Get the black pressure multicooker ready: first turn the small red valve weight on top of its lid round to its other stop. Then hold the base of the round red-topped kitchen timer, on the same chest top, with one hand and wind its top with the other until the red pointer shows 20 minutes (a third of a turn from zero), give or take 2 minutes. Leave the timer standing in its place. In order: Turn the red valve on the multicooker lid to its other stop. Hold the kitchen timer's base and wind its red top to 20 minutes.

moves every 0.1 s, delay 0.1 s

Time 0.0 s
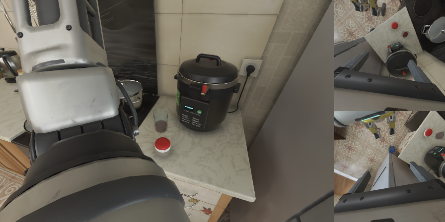C537 R549496264500600500454500589110e552464196 L523495347500600500454500589110e464474322

hold
R498503502500501501500 L500503501500502501500
R495508506499502502500 L501507503499506501500
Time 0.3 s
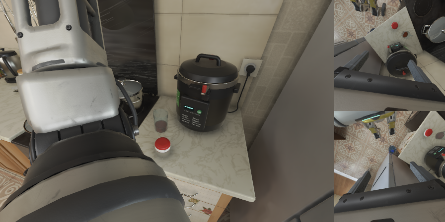C537 R549496264500600500454499589110e552464196 L523495347500600500454500589110e464474322

R492513510498504503500 L501512506499509502500
R490516514498507504500 L501514508499512503495
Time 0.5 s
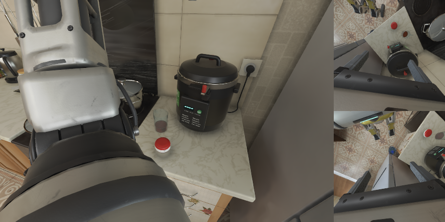C537 R548499266498600499456500590110e552464197 L523497348499600499459500591110e464475323

R488519515498508505500 L501515508499515504500
R488520515498509506500 L502515509499517505500
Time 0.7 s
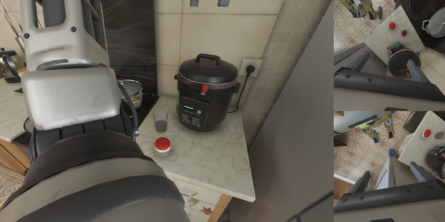C537 R545502269495600498461500592110e552465200 L523500350496600499469500595105e465476325

R487519515497509507500e500505515 L502515509499518505500
R488518515498509508500e500505514 L501514509499518504496
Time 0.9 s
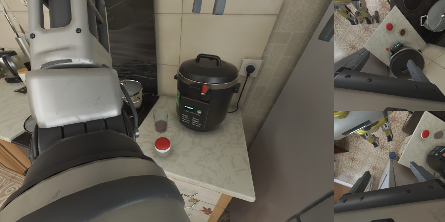C537 R543507272489599497468500595110e553466203 L523504352492600499482500598105e466477327

R489517514498509508500 L500512509500518505500
R489516513498510507500 L501511509500518505500
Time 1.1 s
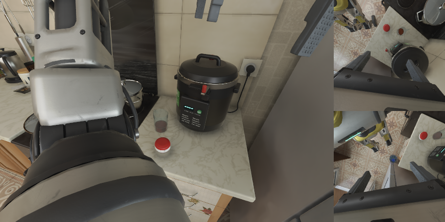C537 R540511276483598496475500597110e553467206 L524507354489599499496500600101e468479329

R490515513499510507500 L502511509500518505500
R490515513499509507500 L501511510501518505495
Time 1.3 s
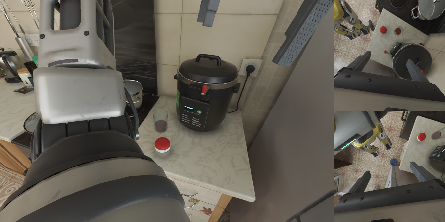C537 R538514279478597496482500598110e553469209 L524509356485599501510500600101e469480330

R490515512500509507500 L501510510501518504500
R490514512500510508500 L502509510501517504500
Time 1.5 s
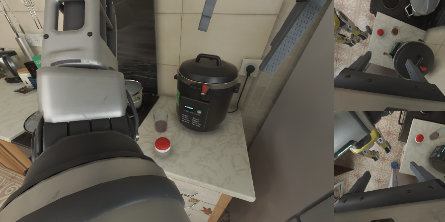C537 R535518281472596497489500599110e554470211 L524511358481598504524500597096e470480331

R491513512500510508500 L502508510502517505500
R491513512500509507500e502504505 L502508510503518505496
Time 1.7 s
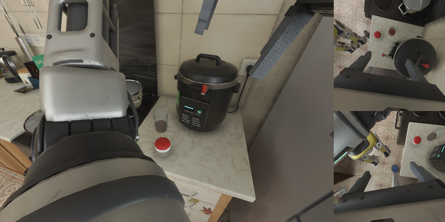C537 R533521284466594499497500600110e556471212 L524513360479597508536501593096e471481332

R491513511500509507500e502503504 L502508510502518504500
R491513511501509507500e505504504 L502507510502518504500
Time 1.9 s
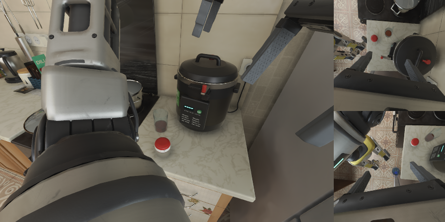C537 R531523287461592501504500600110e556472214 L525515363477596513549500587092e472482333

R492513512501509508500e506504503 L503507511503518504500
R492513512501510508500e506504503 L503507511503518503495
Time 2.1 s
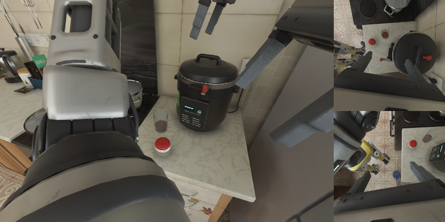C537 R529527289456590505511500599110e558473214 L526517365476595518561501580092e473483333

R491513512501510507500 L502506512503518503500
R491513511502509507500 L503506512504518503500
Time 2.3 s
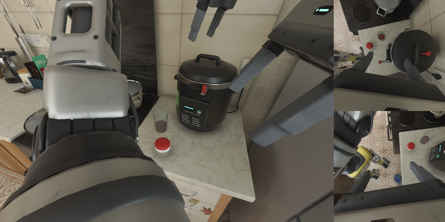C537 R527530292451587509518500598110e559474215 L526519368477594523571501570087e472484334

R492512511502509507500 L504505512504517503500
R493512511502510507500 L504505512504517503496
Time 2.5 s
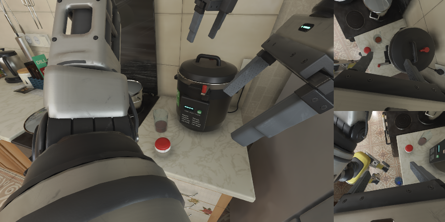C537 R525533294447584514525500597110e560476216 L527520370478593529580500560087e472484335

R493512512503510507500 L504504512504518502500
R493512512503509507500 L504504512505518502500
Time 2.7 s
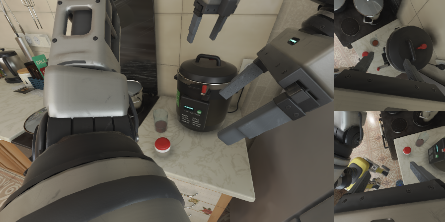C537 R524535297444581519533500595110e562477216 L528521373480592535587501549083e471485336

R492513512503509507500 L505503512505518501500
R492513512503509507500 L505503512504518501496
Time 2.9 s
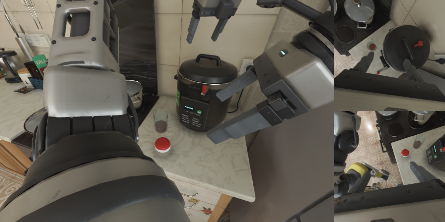C537 R522538300441577525539500592110e564478217 L529522376484590541593500536083e469487336

R493513512503509506500 L505503513505518501500
R493513512504510506500 L505502513505518501497
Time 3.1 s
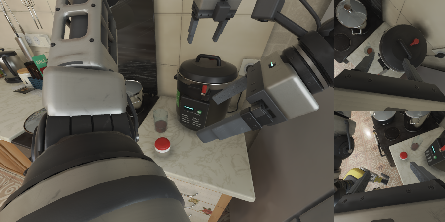C537 R520541302439573531545500589110e565480217 L530522378489589545597500523079e467488337

R493513512504510506500e505506503 L506502512505518501500
R493513512504509506500e505508504 L506502513505518500500
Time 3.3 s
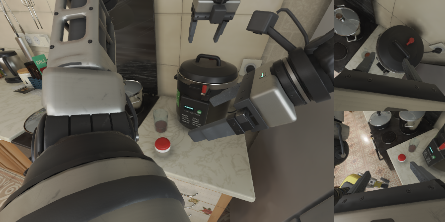C537 R519544305439570538552500585110e567481218 L531523381495587550600500509076e465490338

R493514512504509506500e508511506 L506501513505518499500
R493514513505510506500e509512506 L506501513505517499496
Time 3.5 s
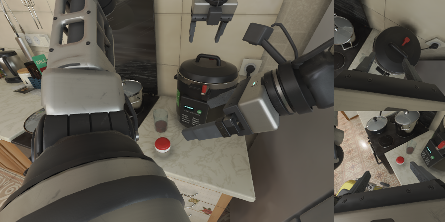C537 R517547308438566544558500582110e568483219 L532523384503585553600500495076e463492339

R494514513505510506500 L507501513505517499500
R494516513505509506500 L507500513504518499500
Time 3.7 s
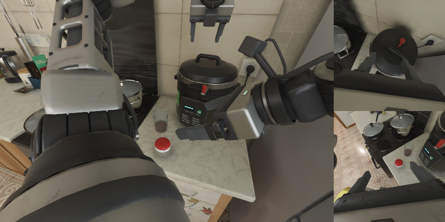C537 R516550311439561551564500577110e570485220 L534523387511583556598500482072e460495341

R493516513505509505500 L507500514504518499500
R493516513505509505500 L508500514505518498495
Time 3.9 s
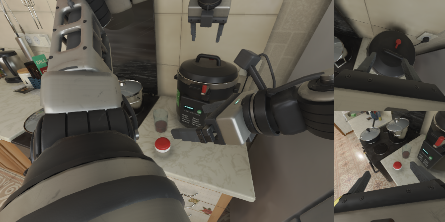C537 R514554314440556557569500572110e573490222 L535523390519581556595500468072e458498342

R493517514506509505500 L508500514505518498500
R493519514506510505500 L509501514504518498500
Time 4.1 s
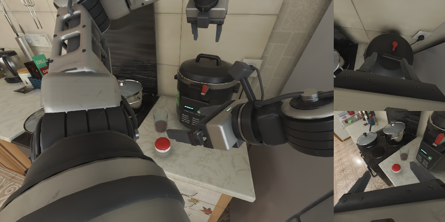C537 R513557317442551563574500567110e575495225 L537523393528578556589500455067e456501343

R493521514506510505500 L510503514504518497500
R493523516506509504500 L510504514504518497496
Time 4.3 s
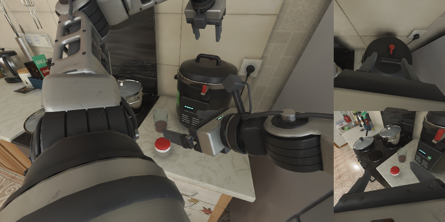C537 R511562320446546570579500561110e578502228 L539524396537576553582500443067e455505344

R493523515505508503500 L509506513503516497500
R494521512505507503500 L508509511503514497500
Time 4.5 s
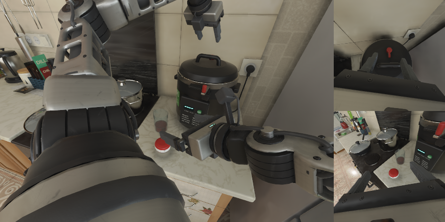C537 R510567323449542575583500556110e580512231 L541524399546574550574500433063e454508345

R496518509503505502500 L507511508502511498500
R497514506501502501500 L505510505502507498500
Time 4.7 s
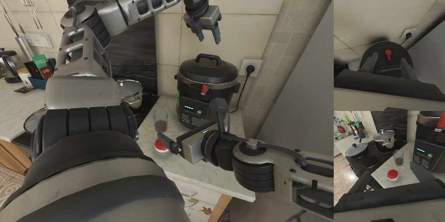C537 R508571325452538579585500552110e580521233 L543527402552572547567500426063e454511346

R498509504 L503509503501504499500
R499506502 L502507501500502500497
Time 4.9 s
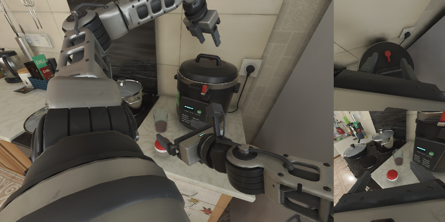C537 R508574327453537580586500551110e580525234 L544529402555571545563500423063e453513346

R500503501 L501504501
hold
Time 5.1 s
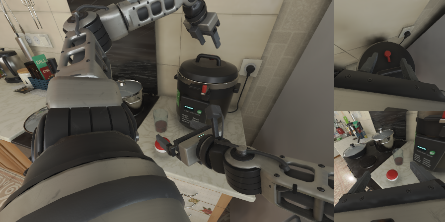C537 R508575327453538580586500551110e579527235 L544530403555571544562500422060e453514347

L500501500
hold
hold
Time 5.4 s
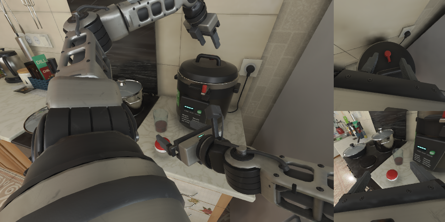C537 R508575327453538580586500551110e579527235 L544531403555571544563500422060e453514347

hold
L502506502
L505513505500500500491
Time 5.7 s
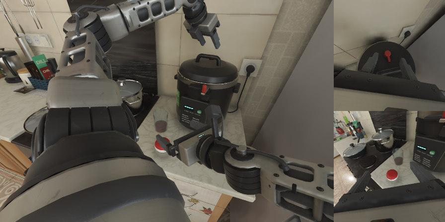C537 R508575327453538580586500551110e579527235 L544531403555571544563500422060e453514347

L508519508
L510521509500500500491
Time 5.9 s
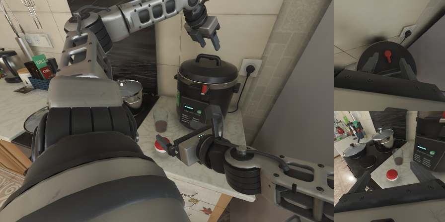C537 R508575327453538580586500551110e579527235 L545533404555571544563500422051e454514347

L509519508
L508515507
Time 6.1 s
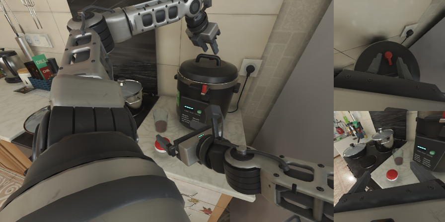C537 R508575327453538580586500551110e579527235 L548538406555571544563500422042e456514347

L506511505
L504507504
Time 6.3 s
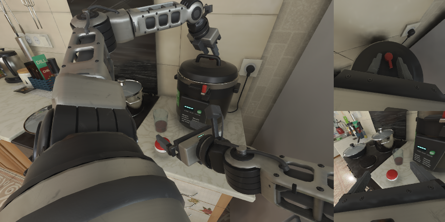C537 R508575327453538580586500551110e579527235 L549542408555571544563500422042e457513348

L503504502
hold
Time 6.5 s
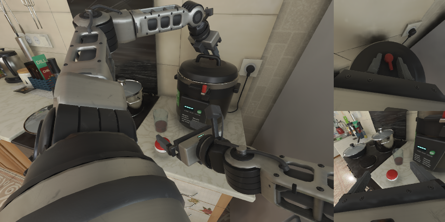C537 R508575327453538580586500551110e579527235 L550544408555571544563500422042e458513348

L500501500
L500501500500500500460
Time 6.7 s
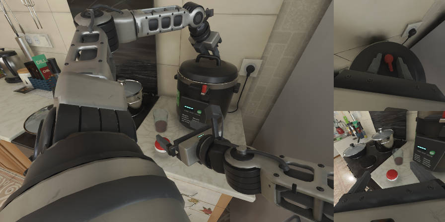C537 R508575327453538580586500551110e579527235 L551544409555571544563500422042e459513348

L500500500500500500460
L500500500500500500460
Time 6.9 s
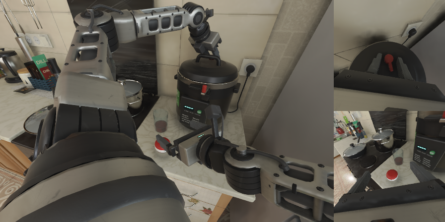C537 R508575327453538580586500551110e579527235 L551544409555571544563500422040e459513348

hold
L501500499500501499500
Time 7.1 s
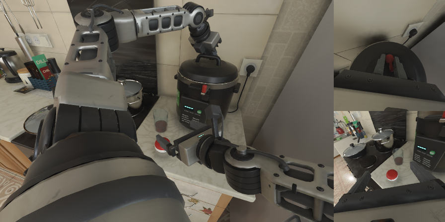C537 R508575327453538580586500551110e579527235 L551544409554571545564500423023e459512348

L501500499500497499500
L501500499500492499500
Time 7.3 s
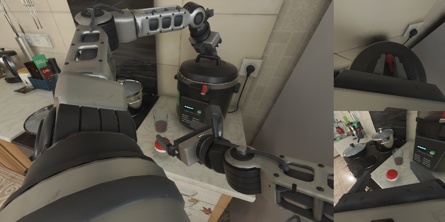C537 R508575327453538580586500551110e579527235 L551544409554571545564500423023e459512348

L501499499500487499500
L501499499500483499500
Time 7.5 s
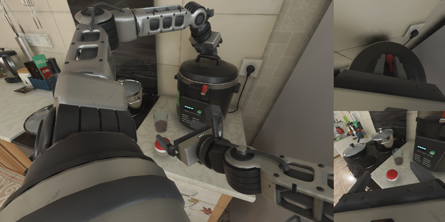C537 R508575327453538580586500551110e579527235 L551544409552571548568500427023e459511348

L501500499500482499500
L501500499500482499500
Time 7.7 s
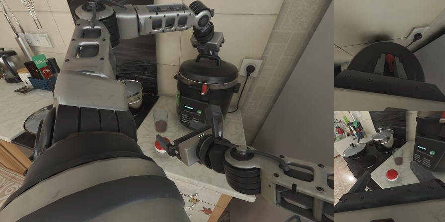C537 R508575327453538580586500551110e579527235 L550544409545571554576500435023e461509347

L501500499500482500500
L501500499500482500500
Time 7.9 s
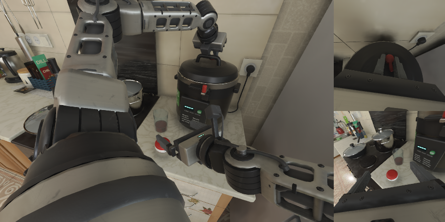C537 R508575327453538580586500551110e579527235 L550544409538571560584500446023e464506347

L501500499500482500500
L501500499500482500500
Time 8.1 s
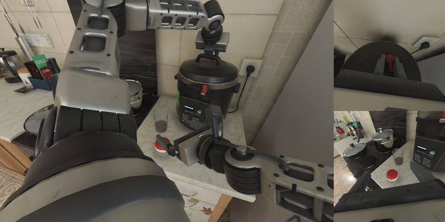C537 R508575327453538580586500551110e579527235 L550544409530571564591500458023e468502346

L501500499500482500500
L501500499500482500500
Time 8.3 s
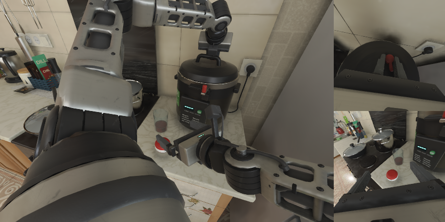C537 R508575327453538580586500551110e579527235 L550544409521570568596500470023e472499345

L501500499500481500500
L501500499500481500500
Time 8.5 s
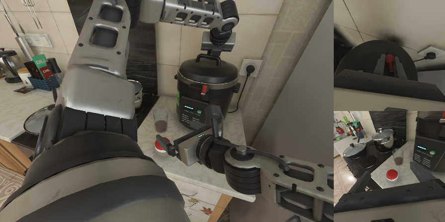C537 R508575327453538580586500551110e579527235 L550544409512570570599500483023e477497344

L501500500500482499500
L501500500500482499500
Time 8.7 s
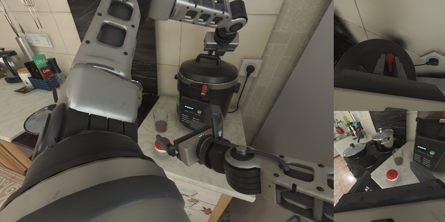C537 R508575327453538580586500551110e579527235 L550544409501570571600501497023e483495343

L501500500500482500500
L501500500500482500500e527506498
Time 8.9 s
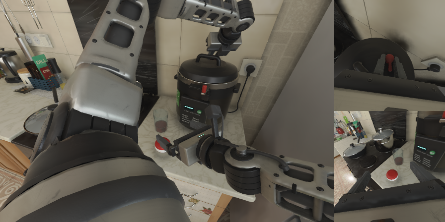C537 R508575327453538580586500551110e579527235 L550544409492571571599500511023e489495342

L501500500500482500500
L500500500500482500500e527511497
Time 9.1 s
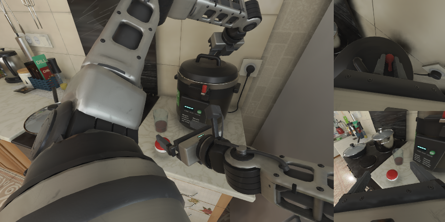C537 R508575327453538580586500551110e579527235 L550544409483571569597500524023e494496341

L501500500500484500500
L501500500500486500500
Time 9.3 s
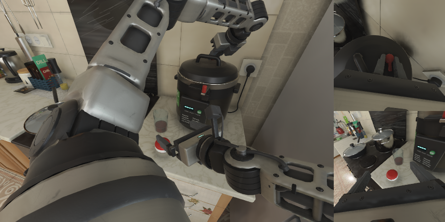C537 R508575327453538580586500551110e579527235 L550544409474571566593500536023e500498341

L501500500500490500500
L501500500500493500500
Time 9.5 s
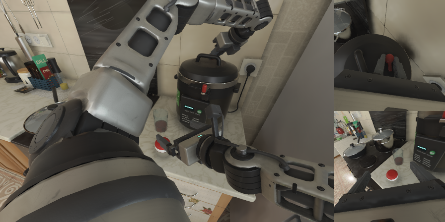C537 R508575327453538580586500551110e579527235 L550544409468571563589500546023e505499340

hold
hold
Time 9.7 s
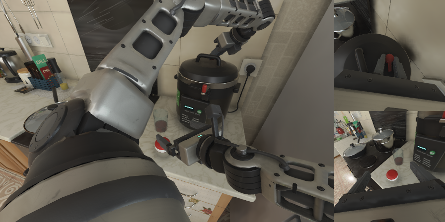C537 R508575327453538580586500551110e579527235 L550544409465571561587500550023e507501339

L501500499500499500517
hold
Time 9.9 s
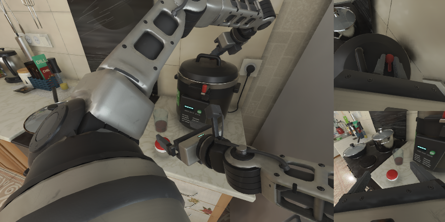C537 R508575327453538580586500551110e579527235 L550544409464571561586500550023e508501339

hold
hold
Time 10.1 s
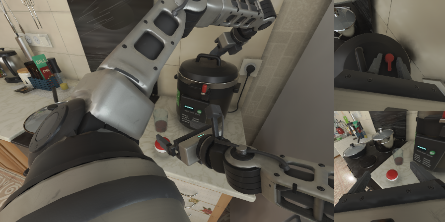C537 R508575327453538580586500551110e579527235 L550544409464571561586501551040e508501339

L499499500500499499500
L500494499500498499500
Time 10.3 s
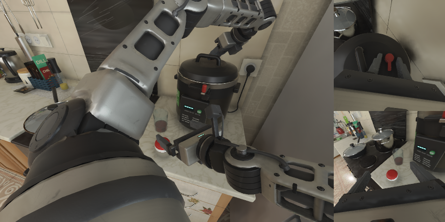C537 R508575327453538580586500551110e579527235 L550544409464571561586500551040e508501339

L499487497500497498500
L496481496500494496500
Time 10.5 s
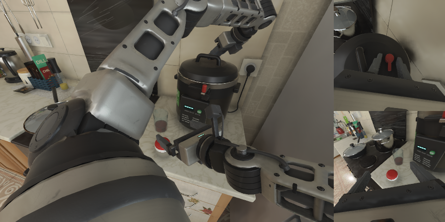C537 R508575327453538580586500551110e579527235 L550543408463571560585500552040e508500339

L491476497499490494500
L485472498499488491500
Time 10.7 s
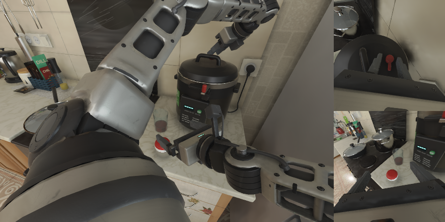C537 R508575327453538580586500551110e579527235 L549539408463572559583497556040e508499338

L478469499499486490510
L468469498498485490500
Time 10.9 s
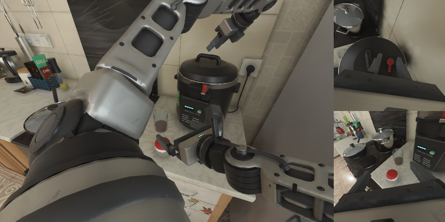C537 R508575327453538580586500551110e579527235 L546533407463575555577493563040e506497337

L464475495499485489512
L468496487499485489500
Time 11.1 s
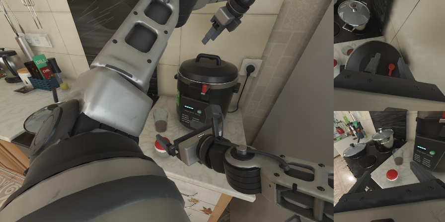C537 R508575327453538580586500551110e579527235 L540526407463579549569488572050e503495338

L475516480499485490511
L477521480499485491500
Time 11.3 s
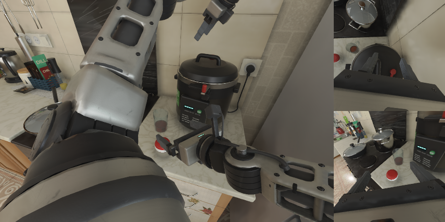C537 R508575327453538580586500551110e579527235 L532524404465582545559482579061e494492339

L474516482499484491510
L467507480498484491500
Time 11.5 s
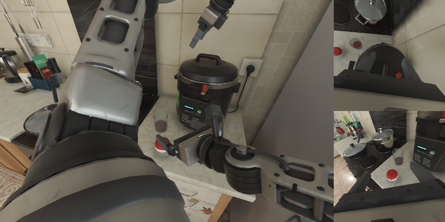C537 R508575327452538580586500551110e579527235 L527528399466585541548479585072e485492341

L462502477498484492511e457498498
L462504472497483492500e457492491
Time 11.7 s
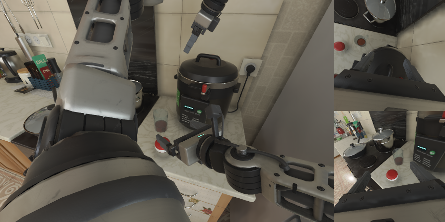C537 R508575327452538580586500551110e579527235 L520530395467587536536477590082e475493342

L466508467497483492500e459493487
L471514465497484493500e463494485
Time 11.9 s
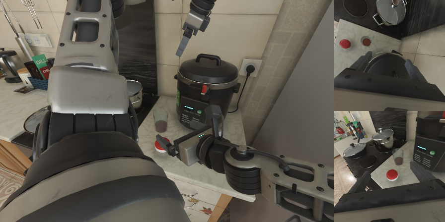C537 R508575327452538580586500551110e579527235 L512531389469590530523476594093e466492340

L476518463496484493500e467492482
L481521462496483492500e471491481
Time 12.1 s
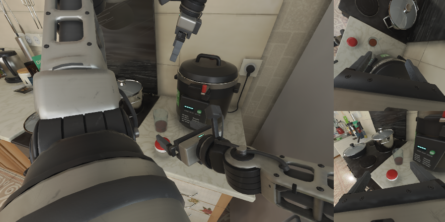C537 R508575327452538580586500551110e579527235 L505534381471592525510477597093e457491337

L485522463496483492500e473498484
L489523465496483492500e474506490
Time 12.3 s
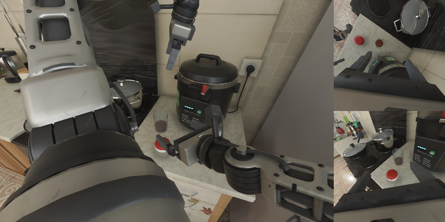C537 R508575327452538580586500551110e579527235 L501539373474595519496479598093e450489333

L492525466496484492500
L494525468497484491500
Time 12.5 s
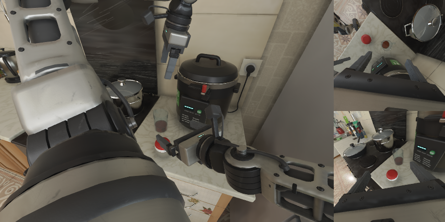C537 R508575327452538580586500551110e579527235 L499544365478597513482483597093e444491330

L496525469497484491500
L498525470496484492500e481512493
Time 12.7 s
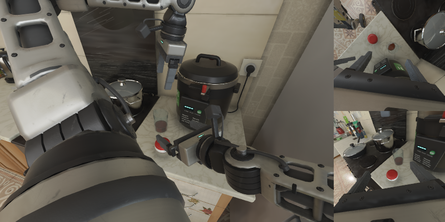C537 R508575327452538580586500551110e579527235 L497550358483598509470486594093e439493328

L499525472497484492500e483510492
L500523476497486492500
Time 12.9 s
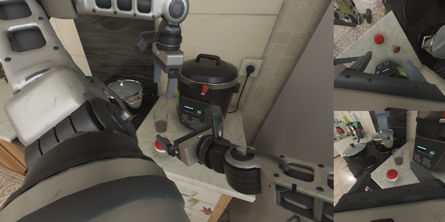C537 R508575327453538580586500551110e579527235 L497555351488599505458491590093e434496327

L501520480497489493500
L501518485498492495500
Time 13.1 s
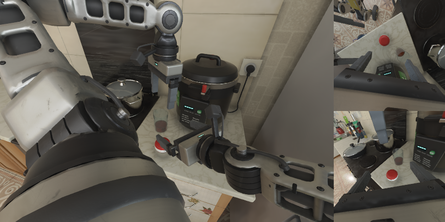C537 R508575327452538580586500551110e579527235 L497561345494600502447496585093e431497325

L501515489499494497500
L500510494499496498500
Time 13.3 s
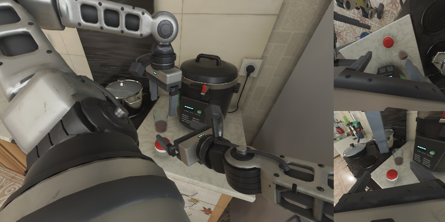C537 R508575327453538580586500551110e579527235 L497565342498600500442499581093e429498323

L500506498
hold
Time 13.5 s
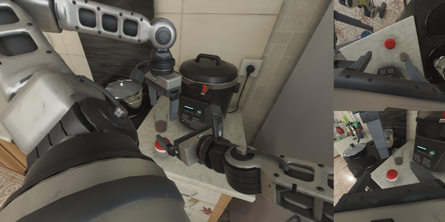C537 R508575327453538580586500551110e579527235 L497567340500600499439501579093e429498323

hold
L500500500
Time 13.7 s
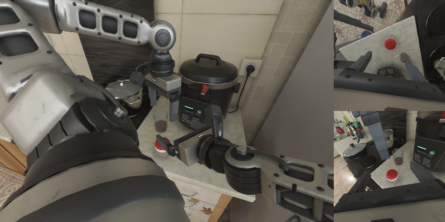C537 R508575327453538580586500551110e579527235 L497568340500600499439501579093e429498323

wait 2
R500504500e501506500 L500504500e500503499
R500510500e501513500 L500510500e500509499
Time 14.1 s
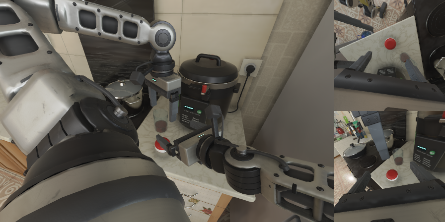C537 R508575327453538580586500551110e579527235 L497568340500600499439501579093e429498323

R500517500e500518500 L500517500e499517499
R500523500e500522500 L500522500e500522500
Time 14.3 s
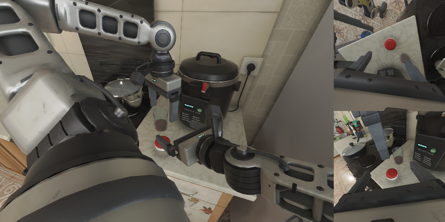C537 R508575327453538580586500551110e580527235 L497568340500600499439501579093e429497323

R500527500e500527500 L500527500e500523501
R500526500e500526500 L500526500e500522501
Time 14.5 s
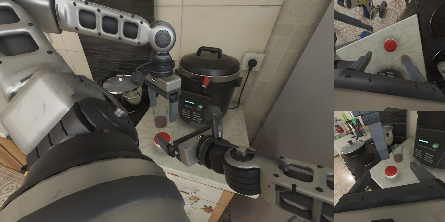C537 R508576327453538580586500551110e580527235 L497569340500600499439501579093e429496323

R500524500e500524500 L500523500e500522501
R500521500e500521500 L500520500e500521500
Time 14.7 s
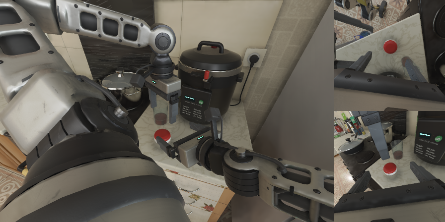C537 R508577327453538580586500551110e580528235 L497570340500600499439501579093e429497323

R500520500e500520500 L500521500e500521500
R500520500e500520500 L500521500e500521500
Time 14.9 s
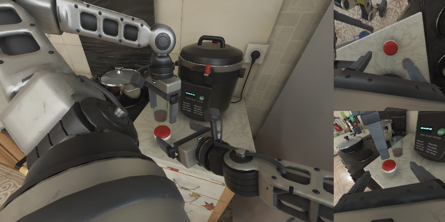C537 R508577327453538580586500551110e580528235 L497570340500600499439501579093e429497323

R500519500e500520500 L500520500e499521499
R500520500e500520500 L500520500e499521499
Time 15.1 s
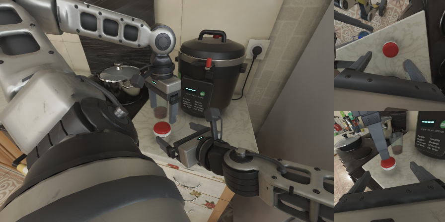C537 R508577327453538580586500551110e580528235 L497570340500600499439501579093e429497323

R500519500e500519500 L500519500e499521499
R500515500e499514500 L500514500e499520498
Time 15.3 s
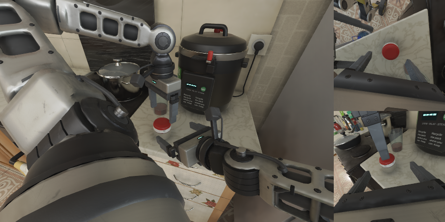C537 R508576327453538580586500551110e580528235 L497569340500600499439501579093e429497323

R500507500 L500507500e499511499
hold
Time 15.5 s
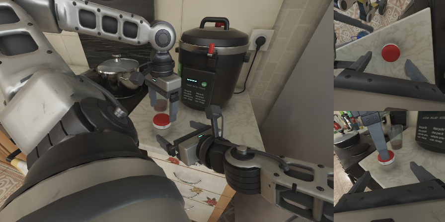C537 R508575327453538580586500551110e580527235 L497568340500600499439501579093e429497323

L500500500
hold
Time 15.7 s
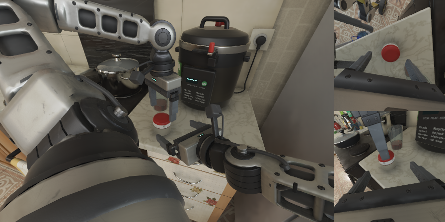C537 R508575327452538580586500551110e580527235 L497568340500600499439501579093e429498323

hold
R497504503 L500504500
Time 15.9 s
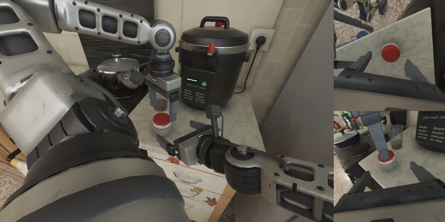C537 R508575327453538580586500551110e579527235 L497568340500600499439501579093e429498323

R493508507 L500508501
R490512511 L499511502
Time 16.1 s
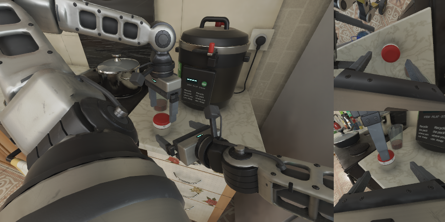C537 R507576328452538580586500551110e579528236 L497569340500600499439501579093e429498323

R490513513500501500500 L499512501501501500500
R489513514 L500513501
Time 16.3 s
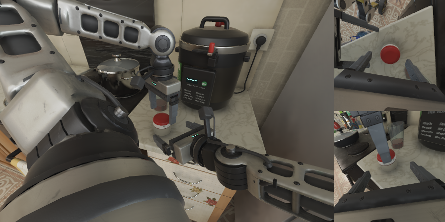C537 R504579331453538580586500551110e577530238 L497571341500600499439501579093e429498323

R490512515e488523509 L500513500500500500493
R491510514501500500500e492533504 L500511500500500500500
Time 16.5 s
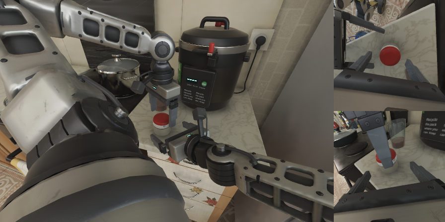C537 R502582334453538580586500551110e574533240 L497574341500600500440500580093e430498324

R493506511e494539499 L500509500501501500491
R495504508e494536497 L500507501
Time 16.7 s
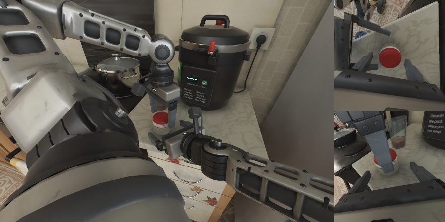C537 R500583337453537580586500551110e572540241 L497576341500600500440500580079e430499325

R497505506e495526497 L500505501
Re496516499 L500503500
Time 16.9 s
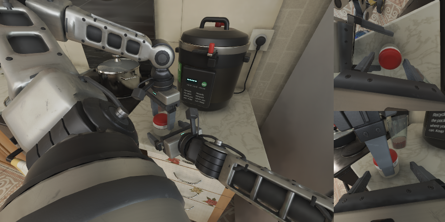C537 R499585339453537580586500550110e570548241 L497578341500600501440500580079e430499326

R499500501
Re499503500
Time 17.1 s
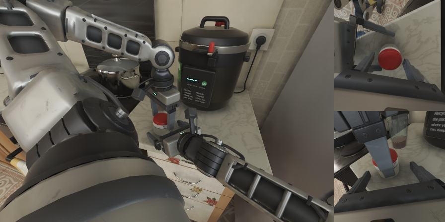C537 R499585339453537580586500551110e569552240 L497578341500600501440500580079e431499326

hold
R500501500
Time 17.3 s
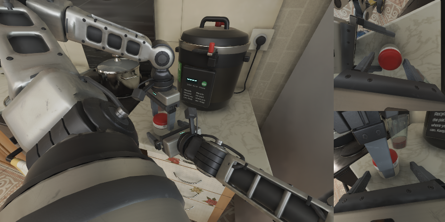C537 R499585339453537580586500551110e569552240 L497579341500600501440500580079e431499326

L500500500500500500460
L500500500500500500460
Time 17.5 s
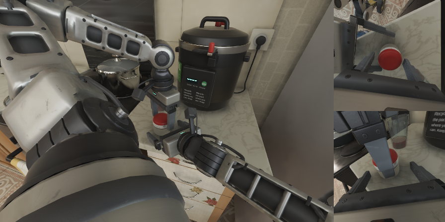C537 R499585339453537580586500551110e569553240 L497578341500600501440500580076e431499326

R500500500 L500500500500500500460
L500500500500500500490
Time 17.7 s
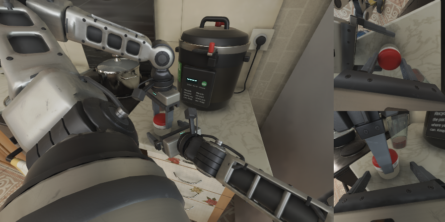C537 R499585339453537580586500551110e569553240 L497578341500600501440500580060e430499326

R500500500500500500489 L500500500500500500490
L502500498500500500490
R500500500500500500478 L504499495
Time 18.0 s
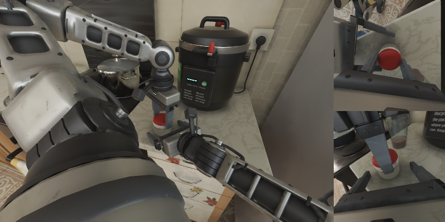C537 R499585339453537580586500551108e569553240 L497578341500600501440500580060e431499326

L506499493
R500500500500500500491 L506500493
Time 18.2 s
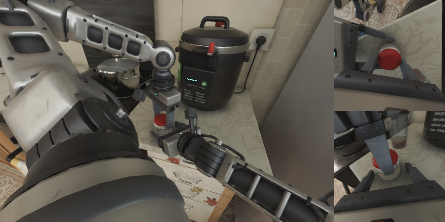C537 R499585339453537580586500551086e569553240 L498578340500600501440500580060e431499326

L504500495
L502500498
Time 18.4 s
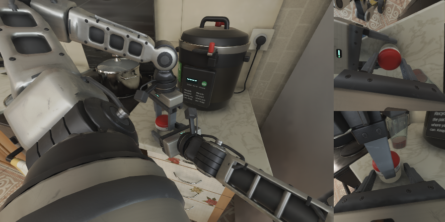C537 R499585339453537580586500551077e569553240 L499578338500600501440500580060e432500327

L501500499
hold
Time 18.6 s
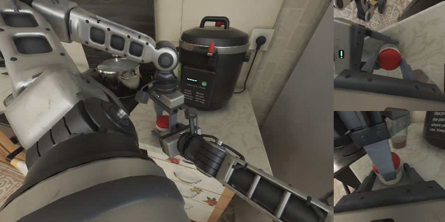C537 R499585339453537580586500551077e569553240 L500578338500600501440499580060e432500328

R500500500500500500460
R500500500500500500460
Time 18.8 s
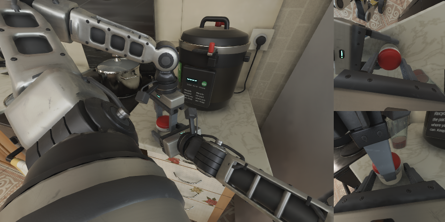C537 R499585339453537580586500551077e569553240 L500578338500600501440499580060e432500328

R500500500500500500490
R500500500500500500490
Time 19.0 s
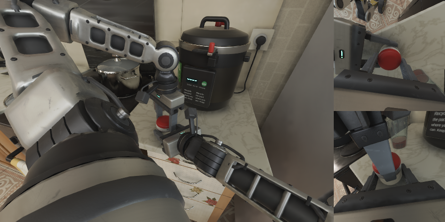C537 R499585339453537580586500551061e569553240 L500578338500600501440499580060e432500328

R500500500500500500490
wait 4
L500500500500510500500
L500500500500521500500
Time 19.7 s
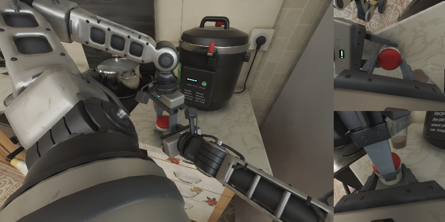C537 R499585339453537580586500551061e569553240 L500578338500600501442499581060e432500328

L500500500500532500500
L500500500500540500500
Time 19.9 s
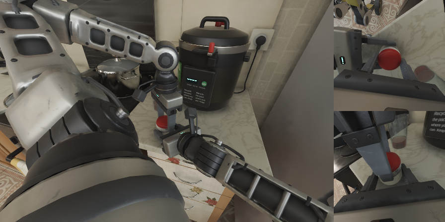C537 R499585339453537580586500550061e569553240 L500578338500600501459500591060e432501328

L500500500500543500500
L500500500500544500500
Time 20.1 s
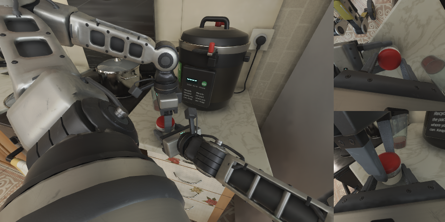C537 R499585339453537580586500550061e569553240 L500578337500600500489500599060e431503328

L500500500500544500500
L500500500500544500500
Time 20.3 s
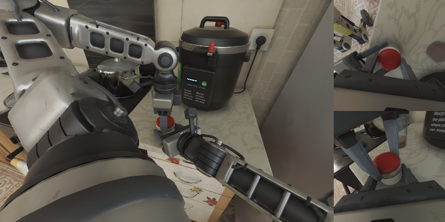C537 R499585339453537580586500550061e569553240 L500578337501600500522500597060e430504329

L500500501500544500500
L500500501500544500500
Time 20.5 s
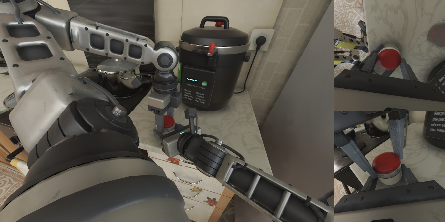C537 R499585339453537580586500550061e569553240 L500578337501600500553500585060e430506329

L500500501500544500500
L500500500500542500500
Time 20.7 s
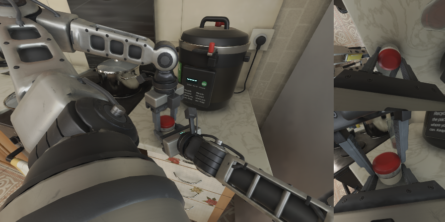C537 R499585340453537580586500550061e569553240 L500578337501600500578500563060e430507330

L500500501500536500500
L500500501501529500500
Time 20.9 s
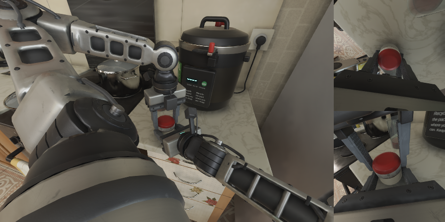C537 R499585340453537580586500550061e569553240 L500578337501600499593500536060e429508330

L500500501501520500500
L501500501500512500500
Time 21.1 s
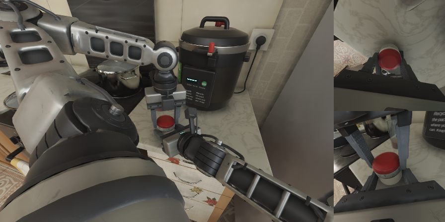C537 R499585340453537580587500550061e569553240 L500578337501600500598500518060e429509330

hold
hold
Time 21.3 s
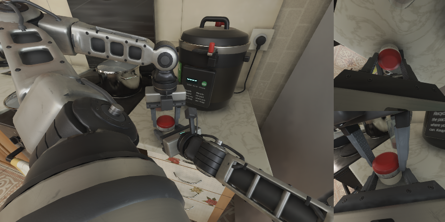C537 R499585340454537580587500550061e569553240 L500578337500600499599500511060e429509330

hold
L500500500501505500500
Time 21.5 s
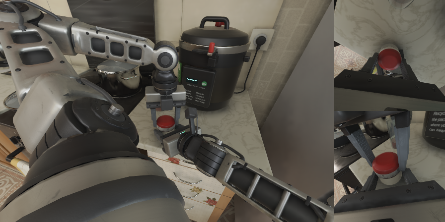C537 R499585340453537580587500550061e569553240 L500578337500600499599500511060e429509330

L500500500501509500500
L500500501500507500500
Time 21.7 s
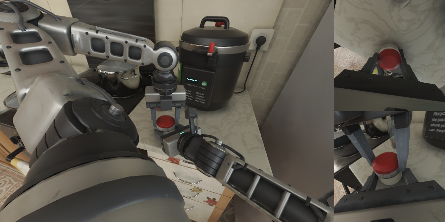C537 R499585340453537580587500550061e569553240 L500578337500600500600500506060e429509330

R499500499
hold
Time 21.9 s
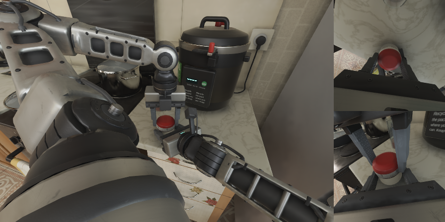C537 R499585340454537580587500550061e569553240 L500578337500600499600500501060e429510330

hold
R499500499500499500533
hold
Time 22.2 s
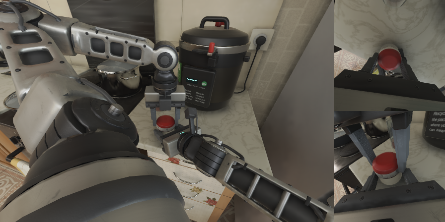C537 R499585340454537580587500550061e569553240 L500578337500600499600500501060e429510330

hold
hold
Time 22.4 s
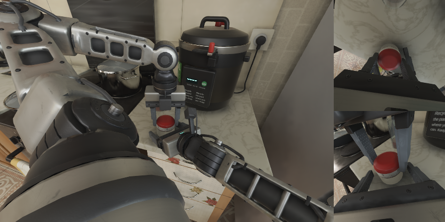C537 R498585339453537580586500551094e569553240 L500578338500600499600500501060e429510330

R502499497 L499500501
R505496493 L497499503
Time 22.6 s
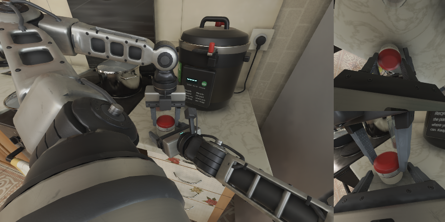C537 R499585339453537580586500551094e569552240 L500578338501600499600500501060e429510330

R508492487 L495499505
R511488481 L495499507
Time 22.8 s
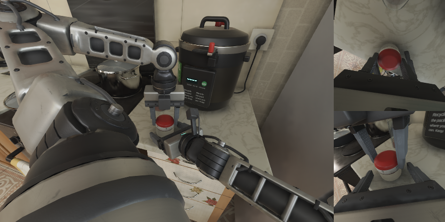C537 R500584337453537580586500551094e571552239 L499578338500600499600500501060e429509330

R513484478e521498483 L495500506
R513481479e520494484 L496500504
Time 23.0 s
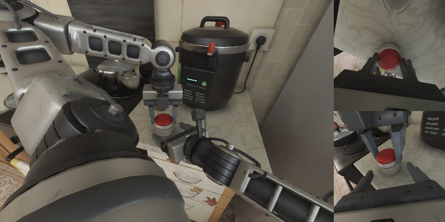C537 R503581332453537580586500551094e575551236 L498578340501600499600499502060e428509329

R510482482 L498500502
R506486488
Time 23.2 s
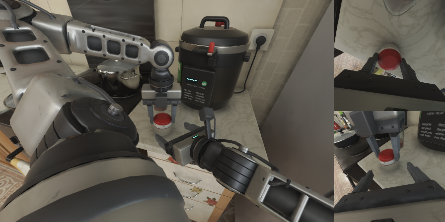C537 R505576328453537580586500551094e580550232 L497578341501600499600499502060e427508328

R503492493 L500500500500500500533
R502497498
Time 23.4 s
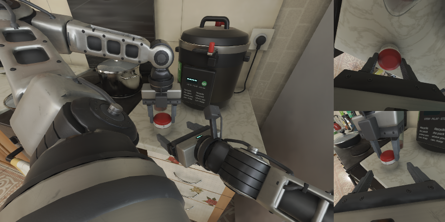C537 R506574325453537580586500551094e582548230 L497578341501600499600499502066e427508328

hold
hold
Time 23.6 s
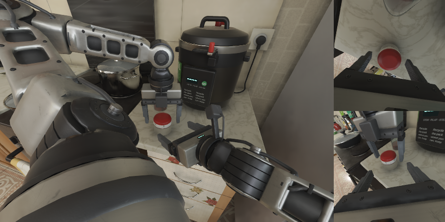C537 R507573325453537580586500551094e583547230 L497578341501600499600499502093e427508328

L500495500
L500486500
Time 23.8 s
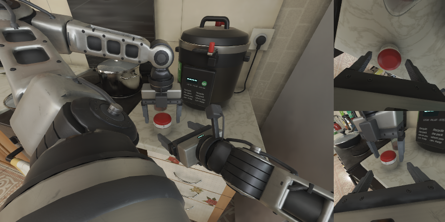C537 R507573325453537580586500551094e583547230 L497578341501600499600499502093e427508328

L500474500
L500463500
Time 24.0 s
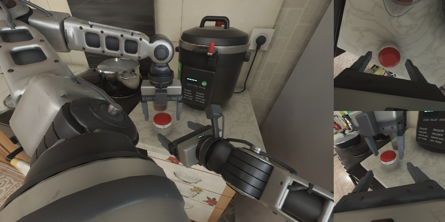C537 R507573325453537580586500551094e583547230 L497574341501600499600499502093e427508327

L500460500
L500467500
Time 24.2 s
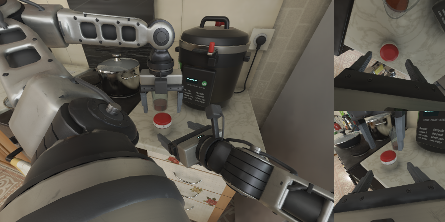C537 R507573325453537580586500551094e583547230 L497565341501600500600499502093e426507326

L500477500
L500487500500500501500
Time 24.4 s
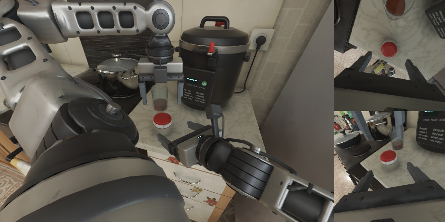C537 R507573325453537580586500551094e583547230 L497558341501600500600499502093e426507326

L500494500
L500498500
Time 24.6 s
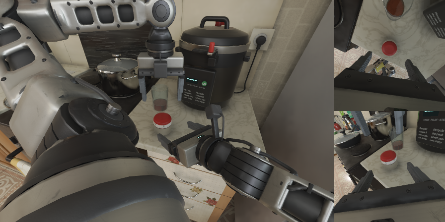C537 R507573325453537580586500551094e583547230 L497556341500600500600500501093e426507326

hold
hold
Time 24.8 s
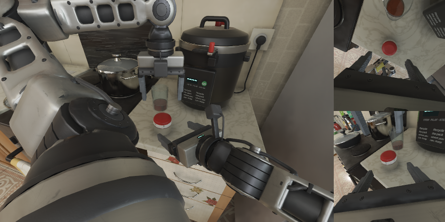C537 R507573325453537580586500551094e583547230 L497556341500600500600500502093e427507326

hold
hold
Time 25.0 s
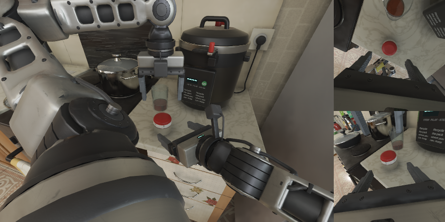C537 R507573325453537580586500551094e583547230 L497556341500600500600500502093e427507326

hold
hold
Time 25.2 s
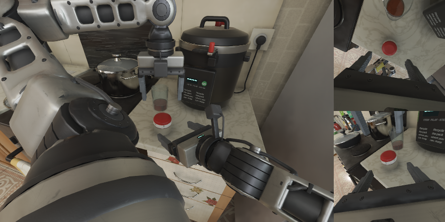C537 R507573325453537580586500551094e583547230 L497556341500600500600500502093e427507326

hold
hold
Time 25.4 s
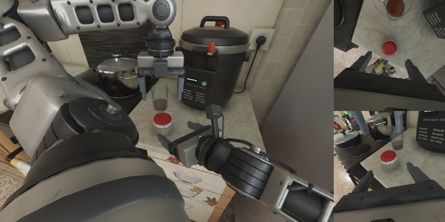C537 R507573325453537580586500551094e583547230 L497556341500600500600500502093e427507326

hold
hold
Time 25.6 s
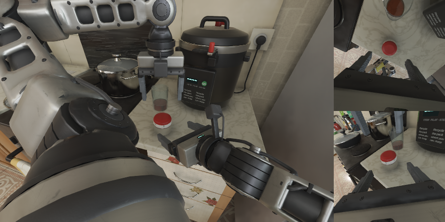C537 R507573325453537580586500551094e583547230 L497556341500600500600500502093e427507326

hold
hold
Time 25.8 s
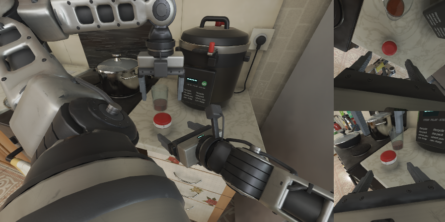C537 R507573325453537580586500551094e583547230 L497556341500600500600500502093e427507326

hold
hold
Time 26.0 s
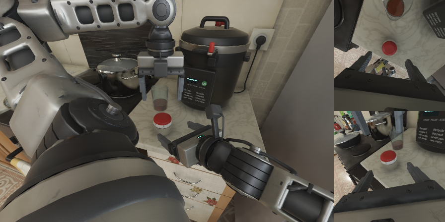C537 R507573325453537580586500551094e583547230 L497556341500600500600500502093e427507326

done
